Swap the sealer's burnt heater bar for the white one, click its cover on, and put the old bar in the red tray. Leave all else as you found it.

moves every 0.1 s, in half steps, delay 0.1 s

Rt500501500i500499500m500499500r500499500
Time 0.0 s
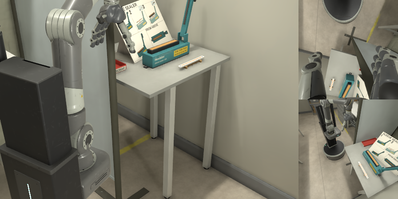C529 R462639620500600500414500551153t500408676i530590678m500590678r470590678e435589527

R498504486500504500500t500509500i500491500m500491500r500491500
R495508466501510502500t500512500i500488500m500488500r500488500
R493512444503518503500t500511499i500489499m500489499r500489499
R493518427503524503500t500508499i500490499m500490499r500490499
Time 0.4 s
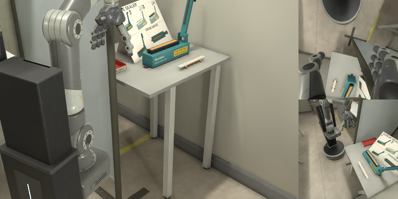C529 R461641613499600501418498558137t500419676i530578678m500578678r470578678e432589520

R491518430503522503500t500507500i500489500m500489500r500489500
R492514446503516503500t500507500i500488500m500488500r500488500
R495508468501510502500t500507500i500488500m500488500r500488500
Rt500507499i500488500m500488500r500488500
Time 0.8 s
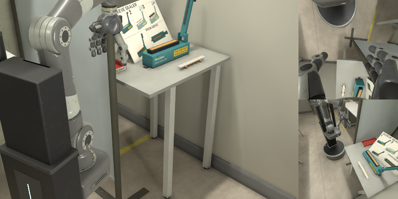C529 R460644601497600504426495568115t500427676i530565678m500565678r470565678e426590508

Rt500508499i500488500m500488500r500488500
Rt500508499i500488500m500488500r500488500
Rt500509500i500488500m500488500r500488500
Rt500510500i500488500m500488500r500488500
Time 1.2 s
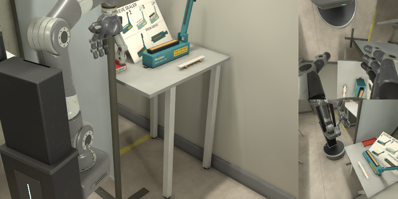C529 R460644601497600503427496568093t500435676i530551678m500551678r470551678e426590508

Rt500511500i500488500m500488500r500488500 B500500497
Rt500511500i500488500m500488500r500488500 B500500491
Rt500511500i500495500m500495500r500495500 B500500483
Rt500512500i500495500m500495500r500495500 B500500475
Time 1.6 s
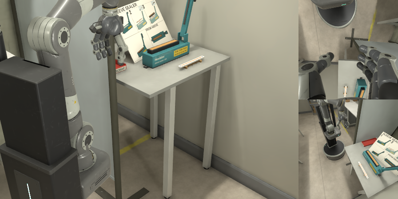C529 R462644600497600503428496570068t500447676i530538678m500538678r470538678e426590508

R502500499t500512500 B500500467
Rt500512500 B500500459
Rt500504500i500496500m500496500r500496500 B500500452
Ri500499500m500499500r500499500 B500500446
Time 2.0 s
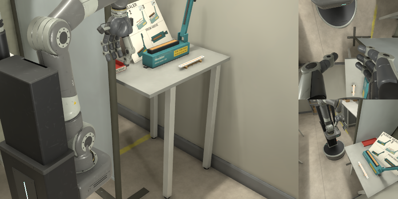C529 R473644595498600503437496578054t500459676i530535678m500535678r470535678e427590508

Rt500503500i500499500m500499500r500499500 B500500440
R501500498t500514498i500495499m500495499r500495499 B500500435
Rt500504500i500501500m500501500r500501500 B500500430
B500500426
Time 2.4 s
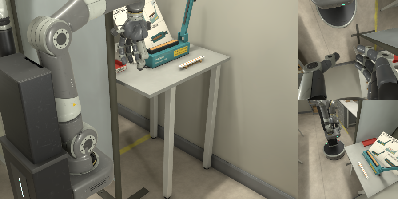C529 R490644583498600504454496589043t500466675i530532678m500532678r470532678e427590507

B500500423
B500500421
B500500419
B500500419
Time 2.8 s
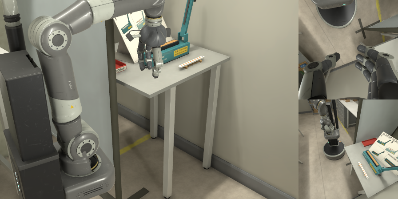C529 R507644565499600504476496597049t500463676i530535678m500535678r470535678e427590507

B500500418
B500500419
B500500420
B500500422
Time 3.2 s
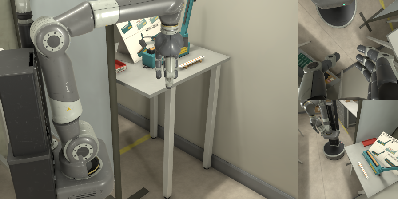C529 R519644543500600504501496600049t500463676i530535678m500535678r470535678e427590506

B500500425
B500500430
B500500435
B500500440
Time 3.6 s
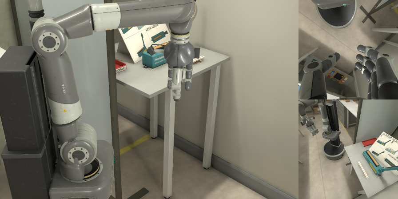C529 R525644522501600504522496597049t500463676i530535678m500535678r470535678e427590505

B500500446
B500500452
B500500459
R501500502 B500500466
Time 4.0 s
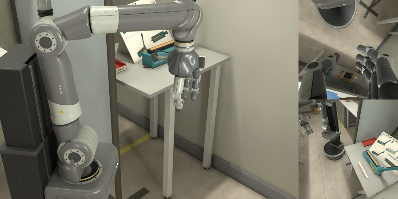C529 R526644507502600504537496593049t500463676i530535678m500535678r470535678e427590505

B500500474
B500500482
B500500491
hold
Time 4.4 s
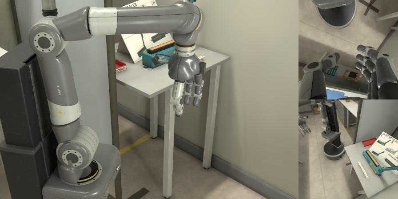C529 R526644501502600504542496591049t500463676i530535678m500535678r470535678e427590505

hold
hold
B503500503
B508500509
B515500517
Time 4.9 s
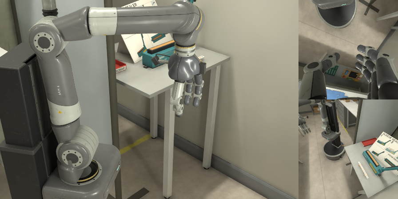C529 R527644501502600504542496591049t500463676i530535678m500535678r470535678e429590504

B522500524
B528501531
B533501538
R501500502 B539502543
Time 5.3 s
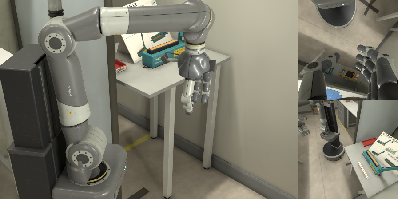C529 R537644508502600504534496594049t500463676i530535678m500535678r470535678e440590503

B545502549
B550502554
B554503559
B558504566
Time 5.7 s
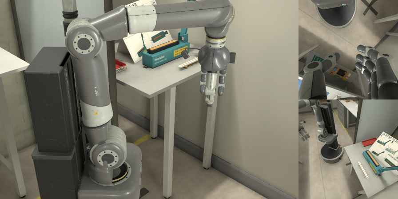C529 R556644522501600504519496598049t500463676i530535678m500535678r470535678e462590502

R501500502 B562504568
B565504570
B567505574
B570505577
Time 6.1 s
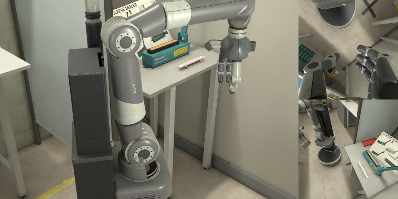C529 R576644547500600504498496600049t500463676i530535678m500535678r470535678e490590507

B572505577
B572506578
B572506580
B572506578
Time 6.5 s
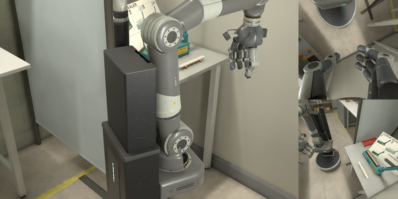C529 R593644579499600504473496596049t500463676i530535678m500535678r470535678e519590520

B571506576
R498500501 B570505575
B567505572
B565505571
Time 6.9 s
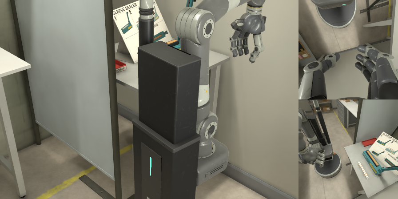C529 R602644614498600504451496587049t500463676i530535678m500535678r470535678e544590538

B561505567
B558504563
B554504558
B549503553
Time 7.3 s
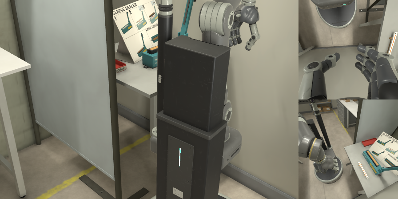C529 R602644645497600503434496575049t500463676i530535678m500535678r470535678e561590558

B544503546
B539502541
B533502534
B527502527
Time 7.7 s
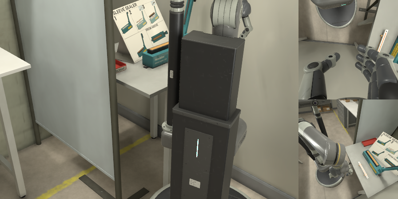C529 R599644666497600503424496565049t500463676i530535678m500535678r470535678e570590573

B521501519
R502500499 B515501512
B508501507
hold
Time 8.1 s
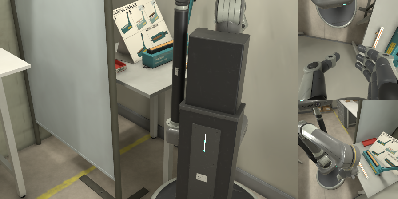C529 R597644676497600503420496560049t500463676i530535678m500535678r470535678e573590580

R501498498
hold
R500500500
hold
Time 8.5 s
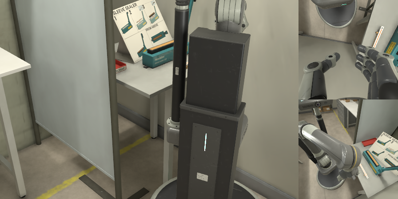C529 R597644675497600503420496560049t500463676i530535678m500535678r470535678e573590580

hold
hold
hold
R480502512 B500500500
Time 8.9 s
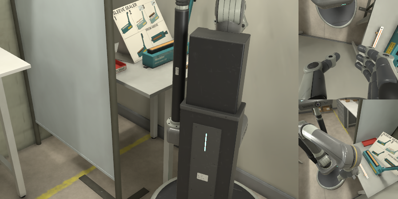C529 R597644675497600503420496560049t500463676i530535678m500535678r470535678e573590580

R457504526500502500500
R434506541500504500500
R419508551500504500500
R409510556500504500500
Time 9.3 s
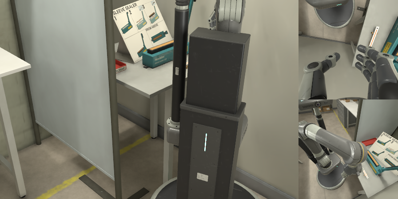C529 R586645682497600503421496562049t500463676i530535678m500535678r470535678e574589585

R406510557501506502500
R404508553502506501500
R404510551502504501500
R400514546501504502500
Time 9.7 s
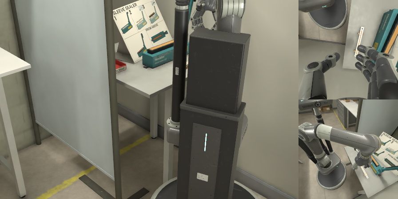C529 R565647694498600502424497565049t500463676i530535678m500535678r470535678e575589596

R399516542501504502500
R398518536502504501500
R397520532502506501500
R396522528
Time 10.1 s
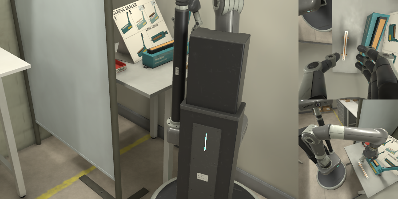C529 R543651703498600502426497567049t500463676i530535678m500535678r470535678e575591609

R397522526501504502500
R399520523501504502500
R406520521502504501500
R426516516502504501500
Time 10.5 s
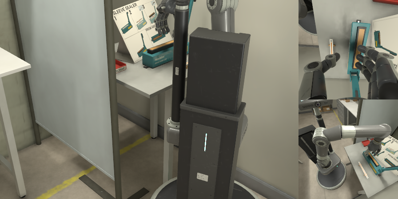C529 R521655708498600502428497570049t500463676i530535678m500535678r470535678e571595623

R451510511
R477506506
hold
hold
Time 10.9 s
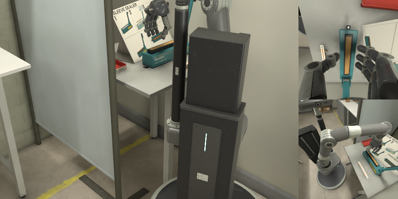C529 R511658710498600503430496571049t500463676i530535678m500535678r470535678e568596627

hold
hold
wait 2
R502498501
hold
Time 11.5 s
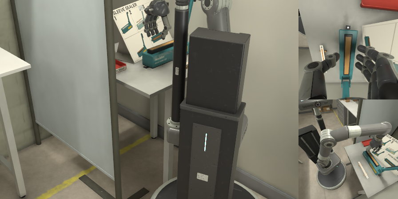C529 R511658710497600503429496571049t500463676i530535678m500535678r470535678e568596627

hold
hold
R505516505
R511532511
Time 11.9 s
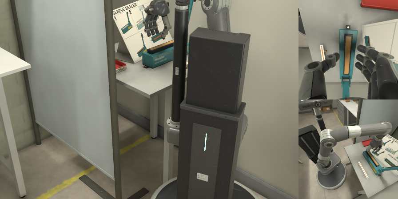C529 R512658711497600503429496571049t500463676i530535678m500535678r470535678e569596627

R517546518
R518552520
R515550517
R509540510501502502500
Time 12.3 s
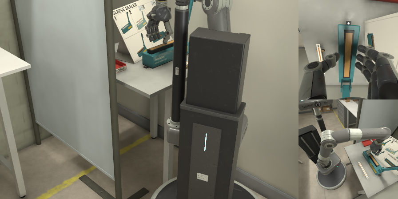C529 R515668714497600503429496571049t500463676i530535678m500535678r470535678e570597629

R505532503
R502526501
R500514500
hold
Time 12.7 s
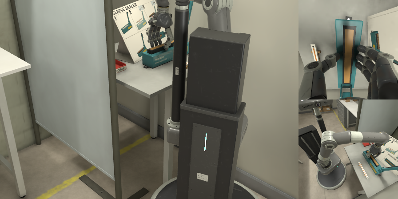C529 R516675715496600503430496571049t500463676i530535678m500535678r470535678e570597630

hold
Rt500504500i500496500m500496500r500496500
Rt500512500i500488500m500488500r500488500
Ri500488500m500488500r500488500
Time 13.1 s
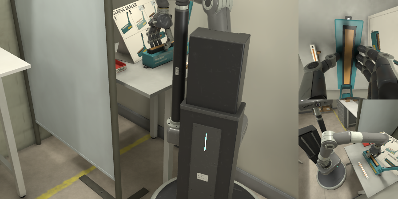C529 R516675715496600503430495571046t500464676i530533678m500533678r470533678e570597630

Rt500511500i500489500m500489500r500489500
Rt500507498i500497499m500497499r500497499
Rt500518493i500492497m500492497r500492497
Rt500528487i500487494m500487494r500486494
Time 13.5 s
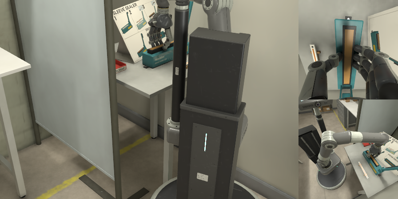C529 R516675715496600503430495571029t500472676i530525678m500525678r470525678e570597630

R500500500t500529486i500485494m500485494r500485494
Rt500530487i500483495m500483495r500483495
hold
Ri500484495
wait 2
R500482500
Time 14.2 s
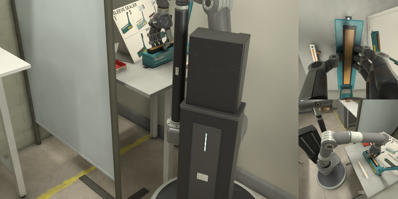C529 R516675715496600503430495571028t500473675i530524678m500524678r470524678e570597629

R499464498
R500456492
R499466480
R495484458
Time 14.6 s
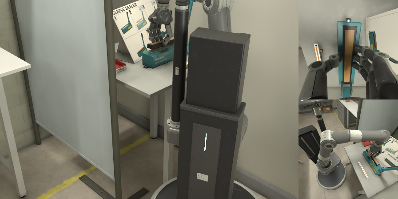C529 R516667713496600503430495571028t500474675i530524678m500524678r470524678e570596627

R494500431
R492512409
R489518397
R488526395
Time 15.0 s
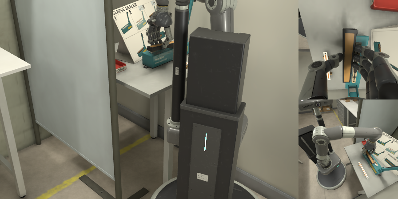C529 R514669695496600504430495571028t500474675i530524678m500524678r470524678e571591611

R491534397
R491542399
R490546403
R491548411
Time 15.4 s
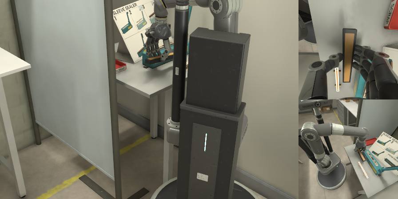C529 R512679673496600504430495571028t500474675i530524678m500524678r470524678e572589593

R492548424
R495544452
R498540478
R500534494
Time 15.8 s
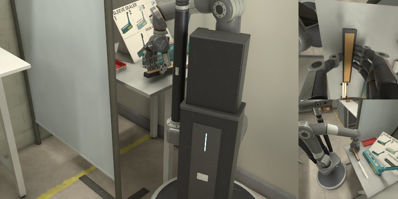C529 R511689662496600503430495571028t500474675i530524678m500524678r470524678e572589586

R499530496t500523491i500488496m500487496r500487496
R499518498t500508498i500496499m500496499r500496499
R500508500t500499500i500501500m500501500r500501500
Rt500498500i500502499m500502500r500502500
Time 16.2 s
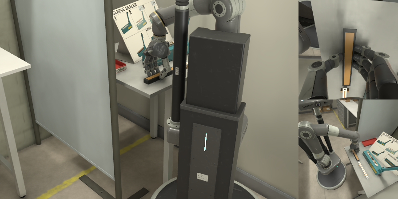C529 R510693661497600504430495571030t500472676i530525678m500525678r470525678e572589588

Rt500497500i500503499m500503500r500503500
Rt500496500i500504500m500504500r500504500
Rt500493500i500506500m500507500r500507500
Rt500495500
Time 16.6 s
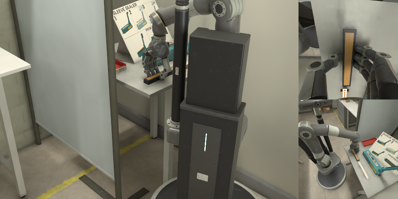C529 R510693661496600503430495571038t500468676i530529678m500530678r470529678e572589588

hold
Rm500501500r500501500
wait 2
R501476502
R502452506t500504500i500496500m500495500r500496500
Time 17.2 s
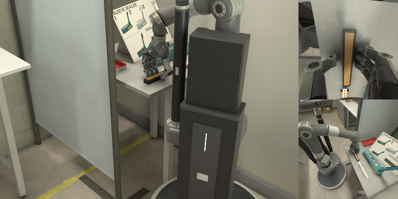C529 R510692661496600503430495571045t500465676i530532678m500533678r470533678e572589587

R504438530t500505500m500494500r500495500
R506434561i500496500m500495500r500495500
R510438582t500504499i500499500m500498499r500498500
R510444591t500511497i500494499m500494498r500494498
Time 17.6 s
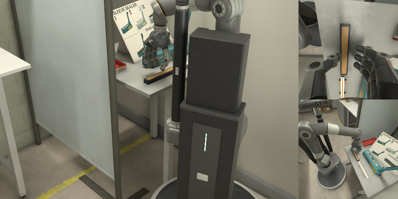C529 R511678670496600503430495571036t500469676i530529678m500528678r470528678e572589592

R512454596t500503500i500499500m500498500r500498500
R513462602t500507498i500496499m500496499r500496499
R512472605499500498500t500496502i500502501m500503501r500502501
R510484607
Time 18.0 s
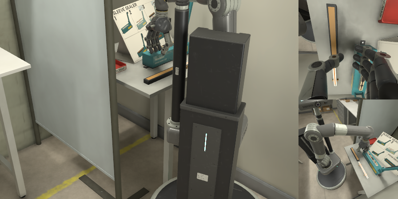C529 R514668691496600503430496571026t500475674i530526677m500524677r470525677e571591611

R512496605i500502501
R512504598
R506526569t500498500
R503544534
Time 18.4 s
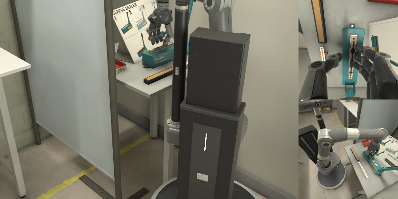C529 R516668713497600502430497571033t500471676i530527678m500527678r470527678e570597629

R501540510
R501530504
R500516500
hold
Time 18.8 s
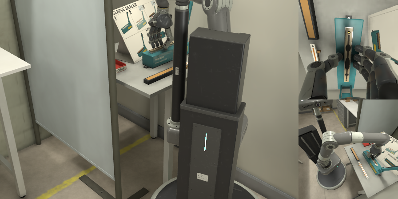C529 R516676716497600502430497571034t500470676i530527678m500527678r470527678e570598631

hold
Rt500503500i500496500m500496500r500496500
Rt500511500i500488500m500488500r500488500
Ri500488500m500488500
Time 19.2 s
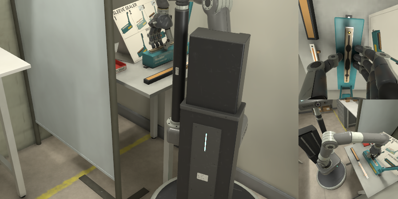C529 R516676716497600502430496571028t500473676i530524678m500524678r470524678e570598631

Rt500511500i500493500m500490500r500494500
R500502500t500504501i500499500m500499500r500499500
Rt500504498i500497498m500497498r500497498
Ri500496498m500497498
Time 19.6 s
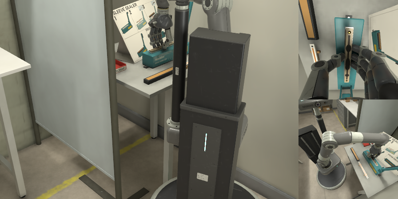C529 R516676716497600503430496571016t500479676i530518679m500518679r470519678e570598630

Rr500496499
Ri500497499
hold
hold
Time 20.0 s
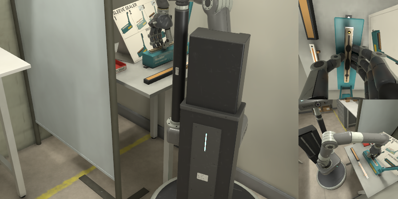C529 R516676716497600503430496571016t500479675i530517678m500518678r470517678e570598630

R500488500
R499476498
R495466491500494500500
R488466480499486498500t500505498
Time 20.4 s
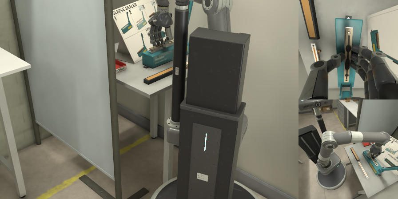C529 R516671715497600503429496570015t500479675i530517678m500517678r470517678e570597629

R478478466499476498500
R471492454499468498500t500506498i500497499m500497499r500497499
R467498447502464499500t500507498i500496499m500496499
R467500447502462499500r500496498
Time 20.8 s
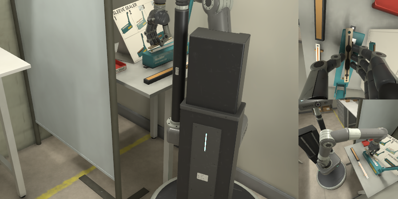C529 R510669706497600503415496552015t500480675i530517678m500517678r470517678e570595624

R467498447499462498500t500508497r500495498
R467498447499464498500t500509497i500495499m500495499
R467500447500464500500
R467500447502464499500t500510496i500494498m500494498r500494498
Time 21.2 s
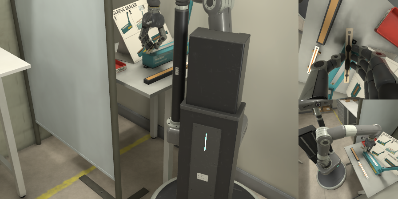C529 R503669694498600502404497526014t500480675i530517678m500517678r470517678e569593618

R467500449502462499500t500511496
R466500449500462500500
R463500454500464500500t500513496i500493498m500493498r500493498
R460502459499464498500
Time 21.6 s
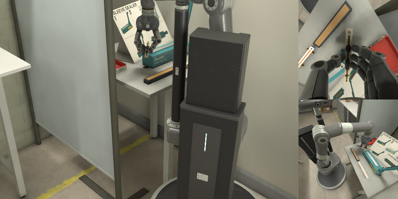C529 R495669683497600503400497498013t500480675i530516678m500516678r470516678e568592613

R454502469502462499500t500514494i500492497m500492497r500492497
R447504479502462499500t500515494i500491497m500491497r500491497
R438508492502464499500t500516494r500490497
R427512507502464501500
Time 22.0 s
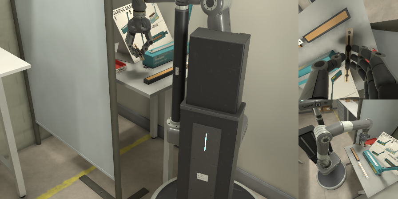C529 R483670679498600504405499470013t500481675i530516678m500516678r470516678e565594618

R419514528502466501500t500517492i500490496m500490496r500490496
R413516544502468501500
R409520556502472501500t500519492i500489496m500489496r500489496
R412518559502474501500
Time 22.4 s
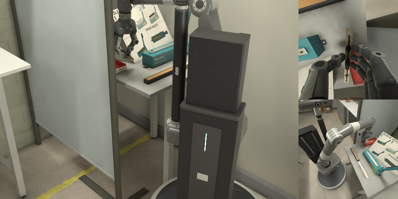C529 R465673687497600504415499447013t500481675i530516678m500516678r470516678e553604636

R414518558505474503500t500520492i500488496m500488496r500488496
R421518554505476503500
R439512541503480503500t500521490m500488495r500487495
R458508530502486501500
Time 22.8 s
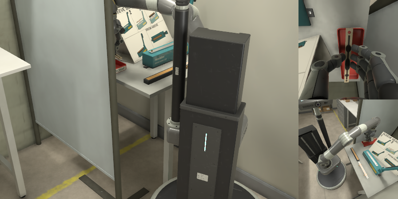C529 R448677698495600504426499433012t500481675i530516678m500516678r470516678e537618647

R481502513t500523489i500487495m500487495
R495498503
R501496502t500524489i500486495m500486495r500486495
R501498502502500501500
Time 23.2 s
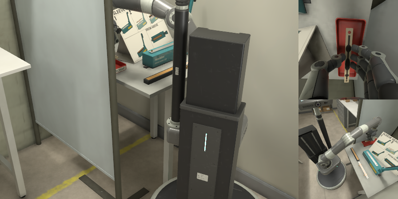C529 R445678700495600505428500431012t500481675i530516678m500516678r470516678e533621648

Rt500525488i500486494m500485494r500485494
hold
R500502500t500527487i500485494
R499518502
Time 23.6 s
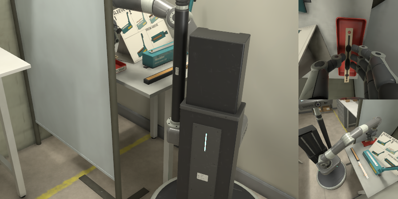C529 R445678700495600506428500431012t500481675i530516678m500516678r470516678e534620647

R495536505t500528486i500484494m500484493r500484493
R495550505
R497552503
R500542500
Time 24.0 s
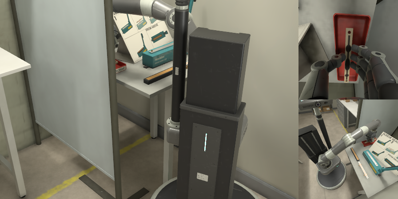C529 R444688701495600506428500431012t500481675i530516678m500516678r470516678e534622650

R500528500t500522490i500488495m500488495r500488495
R500512500t500508498i500496499m500496499r500496499
Rt500499500i500501500m500501500r500501500
Rt500498500i500502500m500502500r500502500
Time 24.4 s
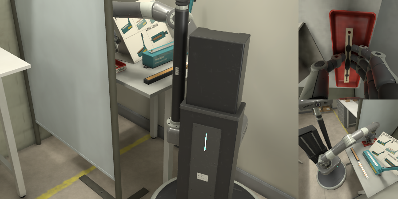C529 R444692701495600506428500431014t500480676i530517678m500517678r470517678e535622650

Rt500497500i500503500m500503500r500503500
hold
hold
Rt500501500
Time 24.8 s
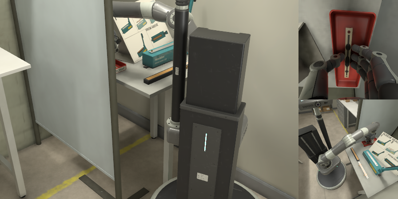C529 R444691701495600506428500431018t500478676i530519678m500520678r470520678e535622650

hold
Ri500502500
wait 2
R502476499
R503450497500502500500t500498500i500504500m500503500r500503500
R517434487500508500500t500494500i500507500m500507500r500507500
R537432476498516501500i500506500
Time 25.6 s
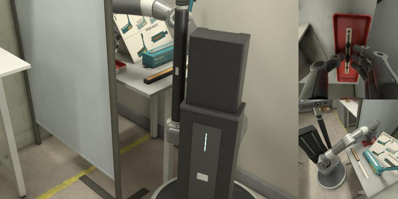C529 R445683700495600506426500433022t500477676i530523678m500522678r470522678e535620648

R563448456498526501500t500495500
R579472441498534499500i500501500e581430453
R588484435498536499500
R588486435496536499500
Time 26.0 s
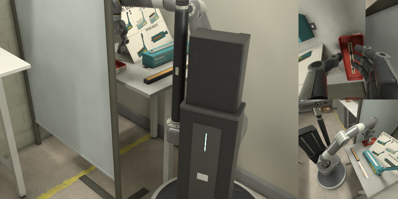C529 R461675689495600506413499451031t500472676i530527678m500526678r470526679e551605637

R589484432496538499500
R588484435496538499500
R589484439496538499500
R591486444496538499500
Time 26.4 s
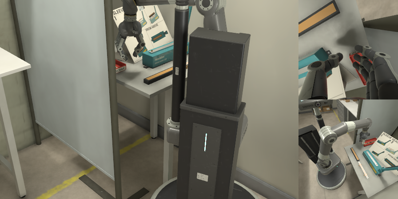C529 R481672675496600505402497479032t500472676i530527678m500526678r470526679e565593616

R590490459496536499500
R591494475496536499500
R591500498496538499500
R592504517496538499500
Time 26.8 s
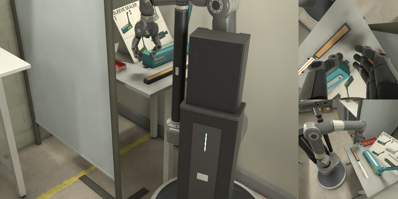C529 R501671669497600504400497507032t500472676i530527678m500526678r470526679e571589595

R593510537496538499500
R593514552498538499500
R592516558498538501500
R591514560498536501500
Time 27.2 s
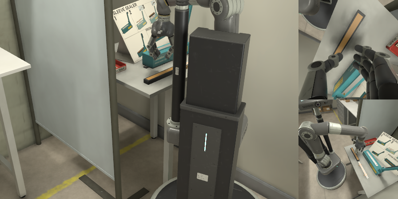C529 R521673679497600503407496536032t500472676i530527678m500526678r470526679e572589592

R591514560498536501500
R591516560500538500500
R588516559500536500500
R583514554500532500500
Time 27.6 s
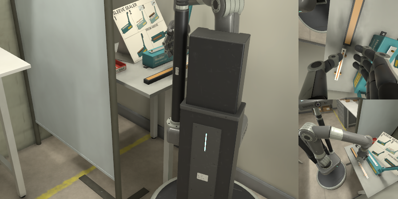C529 R541677692497600502420496560032t500472676i530527678m500526678r470526679e574589599

R563510543500526500500
R543506528502518499500
R523504515502510499500
hold
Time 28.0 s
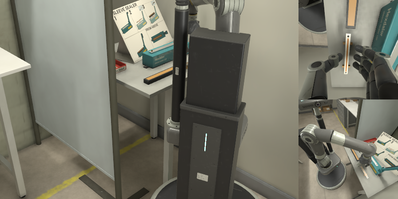C529 R551679699497600503430496571032t500472676i530527678m500526678r470526679e576590603

hold
hold
hold
hold
R498500499
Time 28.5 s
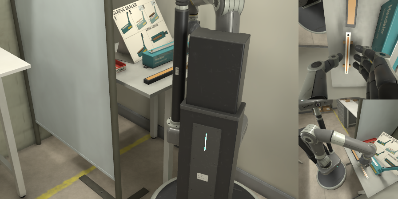C529 R551678699497600503430496571032t500472676i530527678m500526678r470526679e576590603

hold
hold
hold
R506518509
R515536517
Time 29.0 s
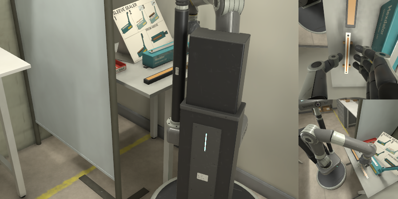C529 R551679699497600503430496571032t500472676i530527678m500526678r470526679e576590604

R517548516
R513548511
R506542507
R503534503
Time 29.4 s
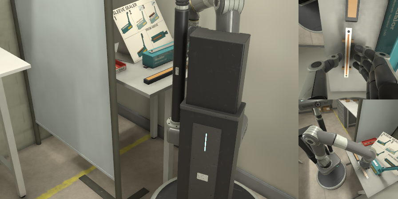C529 R554689702497600503430496571032t500472676i530527678m500526678r470526679e577591609

R500520500
hold
hold
Rt500504501i500495500m500495500r500495500
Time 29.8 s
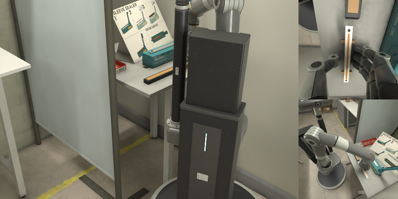C529 R554693703497600503430496571032t500472676i530527678m500526678r470526679e577591610

Rt500511501i500487500m500487500r500487500
Rt500512500
Rt500505498i500497499m500497499r500496499
Rt500514494i500493497m500493497r500493497
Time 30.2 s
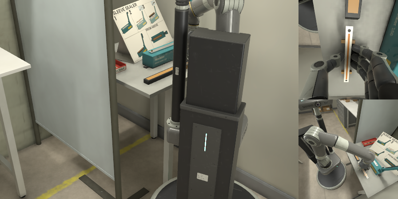C529 R554693702497600503430496571015t500479677i530517679m500517679r470517679e577591609

Rt500524488i500488494m500488494r500488494
Rt500529486i500484494m500484494r500484494
Rt500528486i500484494m500484494r500484494
hold
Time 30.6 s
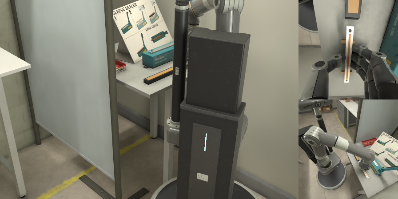C529 R554693702497600503430496571012t500482675i530517677m500517678r470517678e577591609

hold
R496478499
R487454499
R463442500
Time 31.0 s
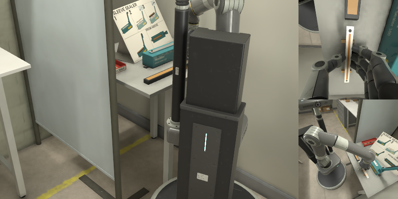C529 R553688702497600503430495571012t500482675i530517678m500517678r470516678e577591608

R438440502
R421438507500500500500
R414438513
R412448526
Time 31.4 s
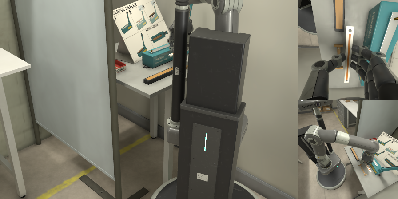C529 R537674704497600504430495571012t500482675i530517678m500517678r470516678e575591610

R412460542
R420474555
R433488558
R459510538
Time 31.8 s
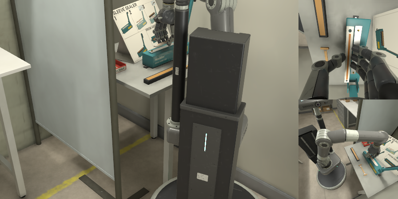C529 R519668714497600503430496571012t500482675i530517678m500517678r470516678e571596627

R483528515502500501500
R497520503
hold
hold
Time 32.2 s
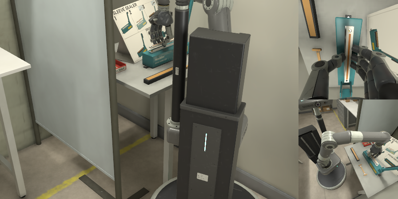C529 R517672717497600504430495571012t500482675i530517678m500517678r470516678e571597630

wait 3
R502500499
Rr500483493
hold
hold
R502508499
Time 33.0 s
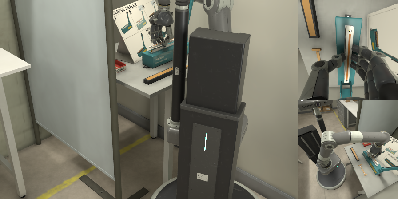C529 R517672717497600504430495571012t500482675i530517678m500517678r470516678e571597630

R502516499499498498500
R502518499
R500516500
hold
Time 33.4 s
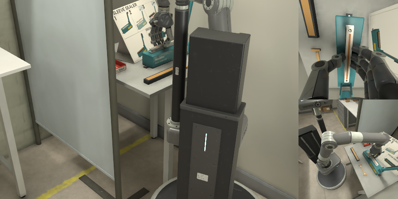C529 R517675717498600504429496571012t500482675i530517678m500517678r470516678e571598630

R500502500
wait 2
Rt500521491i500488495m500488495r500487495
Rt500507498i500496499m500496499r500496499
Rt500499500i500501500m500501500r500501500
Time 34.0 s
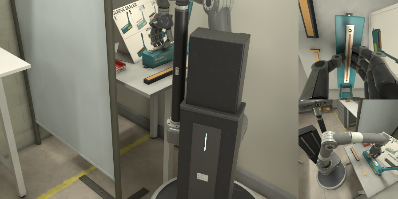C529 R517675717497600504429495571013t500481675i530517678m500517678r470517678e571598630

Rt500498500i500502500m500502500r500502500
Rt500497500i500503500m500503500r500503500
Rt500497500i500504500m500504500r500504500
Rt500494500i500506500m500506500r500506500
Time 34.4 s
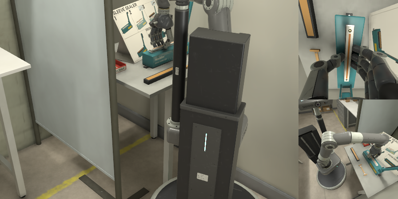C529 R517676717498600504429496571019t500478676i530520678m500520678r470520678e571598630

hold
Rt500497500i500503500m500503500
hold
R500496500t500498500i500501500m500501500r500501500
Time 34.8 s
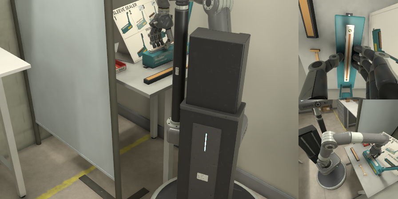C529 R517676717498600504429496571028t500474676i530525678m500524678r470524678e571598630

R500478500r500501500
R500460494t500495500i500504500m500504500r500504500
R496464462t500491500i500509500m500510500r500510500
R488478426i500509500m500509500r500509500
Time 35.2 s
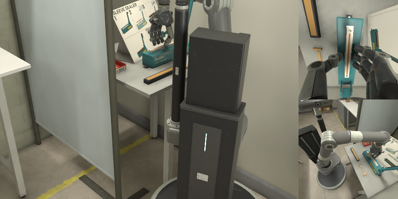C529 R517670713497600504429495571036t500470676i530528678m500528678r470528678e571596627

R485488405
R483498399t500497500
R482506397
R484512396498502501500
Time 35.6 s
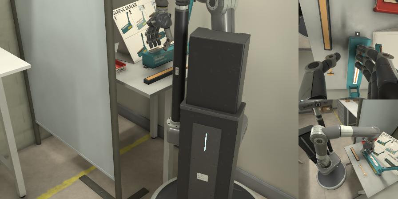C529 R513669692497600505429495571048t500464676i530535678m500534678r470534678e571591608

R485518398
R484522401
R485522405
R487522414
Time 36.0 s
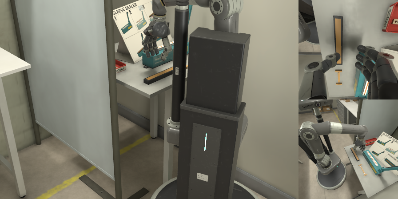C529 R510674670497600504430495571048t500464676i530535678m500534678r470535678e572589590

R490518434
R492514455
R496508476496500501500
hold
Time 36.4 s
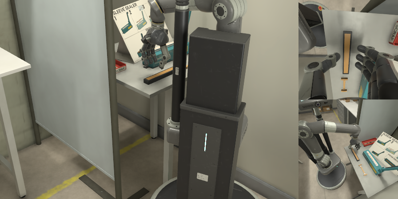C529 R508677659497600504430495571048t500464676i530535678m500534678r470535678e573590582

hold
hold
R508518506
R516540512
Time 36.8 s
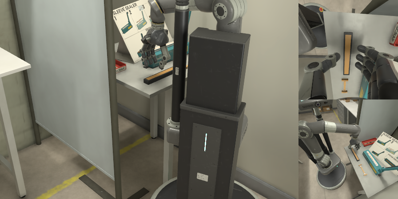C529 R509678659497600503430496571048t500464676i530535678m500535678r470535678e573589583

R516554514
R511556511
R506548507
R502538501
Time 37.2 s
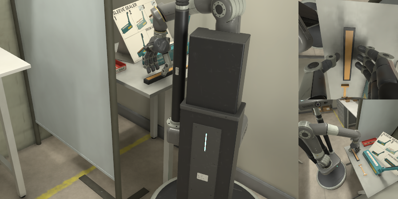C529 R511690662497600502430496571048t500464676i530535678m500535678r470535678e572589587

R499522498
R499506498
hold
Rt500504500i500496500m500496500r500495500
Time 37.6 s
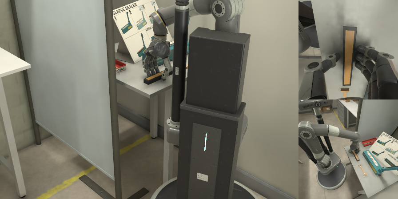C529 R511693662497600503430496571048t500464676i530535678m500535678r470535678e572589588

Rt500512500i500488500m500488500r500488500
Rm500488500r500488500
Rt500504500i500497500m500498500r500498500
Rt500507498i500497499m500497499r500496499
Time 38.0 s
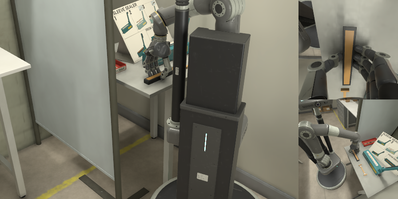C529 R511692662497600503430496571031t500471676i530526678m500526678r470526679e572589588

Rt500518493i500492497m500491497r500490496
Rt500529488i500485495m500484495r500483494
Rt500528487i500484495m500484495
Rt500529488i500483495m500483495r500483495
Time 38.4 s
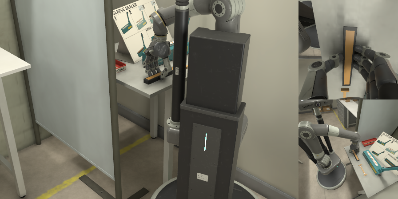C529 R511693662497600503430496571028t500474675i530525677m500525678r470525678e572589588

hold
Rt500528488
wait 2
R501482504
R503462510
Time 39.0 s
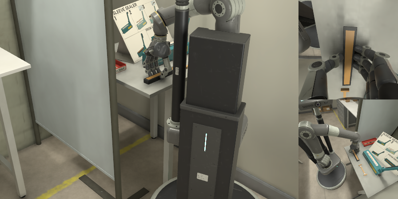C529 R511692662497600503430496571028t500474675i530525678m500525678r470525678e572589587

R511452526
R519452547
R524450566500500500500
R526448574
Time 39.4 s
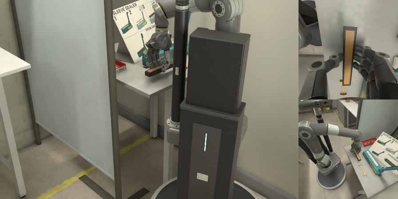C529 R514682669497600503430495571028t500474675i530525678m500525678r470525678e572589590

R525448578
R520452582
R511460586
R504466590502500501500
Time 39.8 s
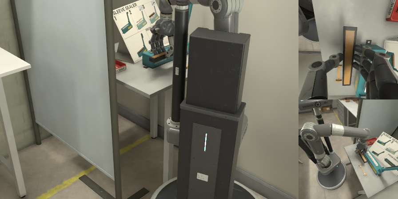C529 R519671687496600503430496571028t500474675i530525678m500525678r470525678e572590603

R494476593
R487484590
R484492585
R486500570
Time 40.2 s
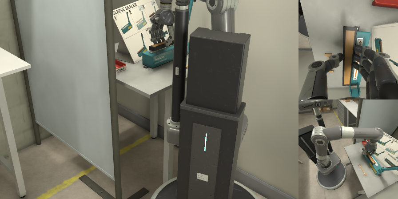C529 R517666707496600503430495571028t500474675i530525678m500525678r470525678e571595623

R493514541
R496526516
R500518500
hold
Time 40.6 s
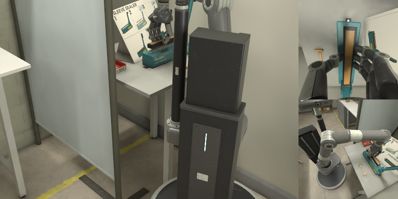C529 R516669715496600503430495571028t500474675i530525678m500525678r470525678e570597628

R499498498501498502500
hold
R500500500500500500500
R500502500
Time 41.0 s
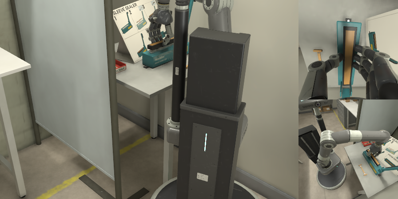C529 R516670715495600504430494571028t500474675i530525678m500525678r470525678e570597628

R500510500
R500520500502500501500
R502520499
R502516499
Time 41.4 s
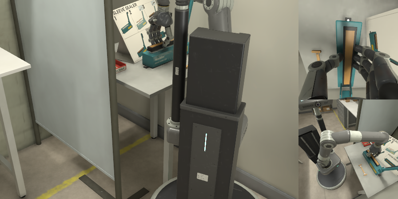C529 R516673715495600505430493571028t500474675i530525678m500525678r470525678e571597628

R500510500
hold
hold
hold
R500504500
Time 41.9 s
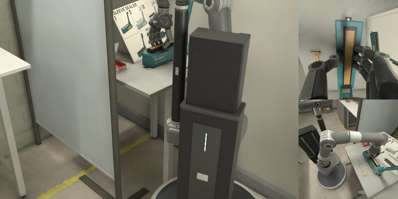C529 R516674715495600505430493571028t500474675i530525678m500525678r470525678e571597628

R500510500
R500514500
R500516500
R500520500
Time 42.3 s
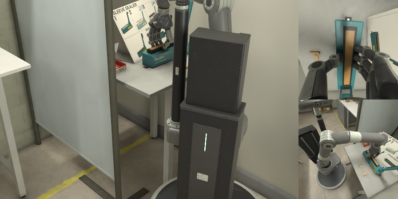C529 R516675715495600505430493571027t500475675i530525678m500525678r470525678e571596628

R500522500
hold
hold
R501514502498500499500
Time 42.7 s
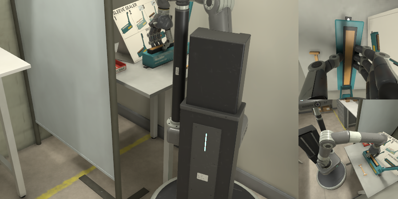C529 R516675715495600505430492571027t500475675i530525678m500525678r470525678e571596628

R501506502
R500500500
R500494500
hold
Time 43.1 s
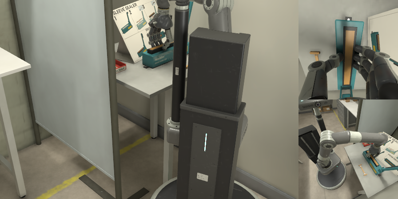C529 R516675715495600504430494571028t500474675i530525678m500525678r470525678e571597628

R500494500
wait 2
Rt500515495i500492498m500492498r500492498
Rt500501500i500500501m500500501r500500501
Rt500499500i500501500m500501500r500501500
Rt500498500i500503500m500503500r500503500
Rt500497499i500504499m500504499r500504499
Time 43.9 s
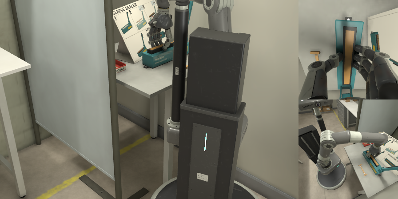C529 R516675715495600505430493571032t500472676i530527679m500526679r470526679e571597628

Rt500495499i500505499m500506499r500506499
Rt500494500i500504500
Rt500496501m500503500r500503500
hold
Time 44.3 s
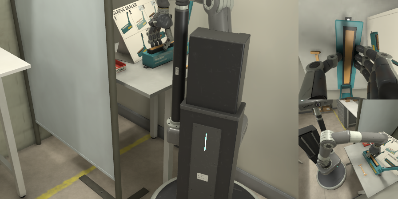C529 R516674715495600505430493571042t500467675i530531678m500532678r470532678e571597628

hold
R502488499t500491500i500509500m500508500r500509500
R502464499t500487500i500514500m500513500r500513500
R506440492r500512500
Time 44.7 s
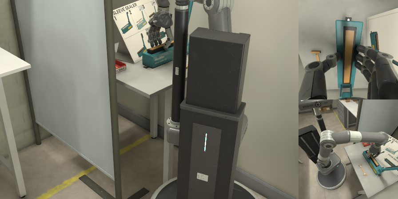C529 R516671715495600504430493571055t500460676i530538678m500538678r470538678e571596627

R517420479498500499500t500492500
R531416463495500495500
R542426449494500493500
R540444450494500493500
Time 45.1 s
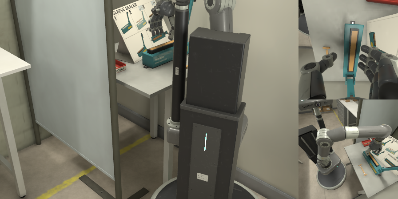C529 R522654707497600502429496571069t500453676i530545678m500545678r470545678e572594620

R533460460
R518476476495500497500
R508490490
hold
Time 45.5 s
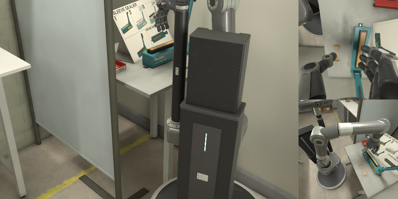C529 R526648701499600500429499571069t500453676i530545678m500545678r470545678e573592615

R502502499499500498500
hold
R500500500
hold
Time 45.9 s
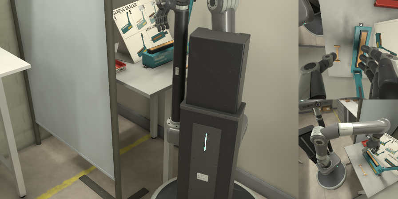C529 R527648701500600500429500571069t500453676i530545678m500545678r470545678e572592615

hold
hold
hold
hold
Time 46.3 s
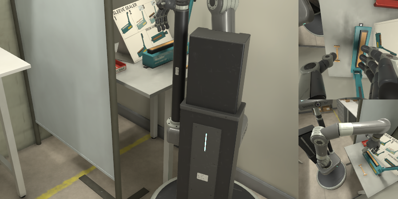C529 R527648701500600500429500571069t500453676i530545678m500545678r470545678e572592615

hold
hold
hold
hold
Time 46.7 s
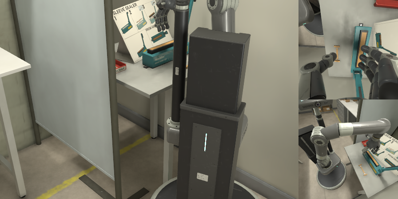C529 R527648701500600500429500571069t500453676i530545678m500545678r470545678e572592615

done
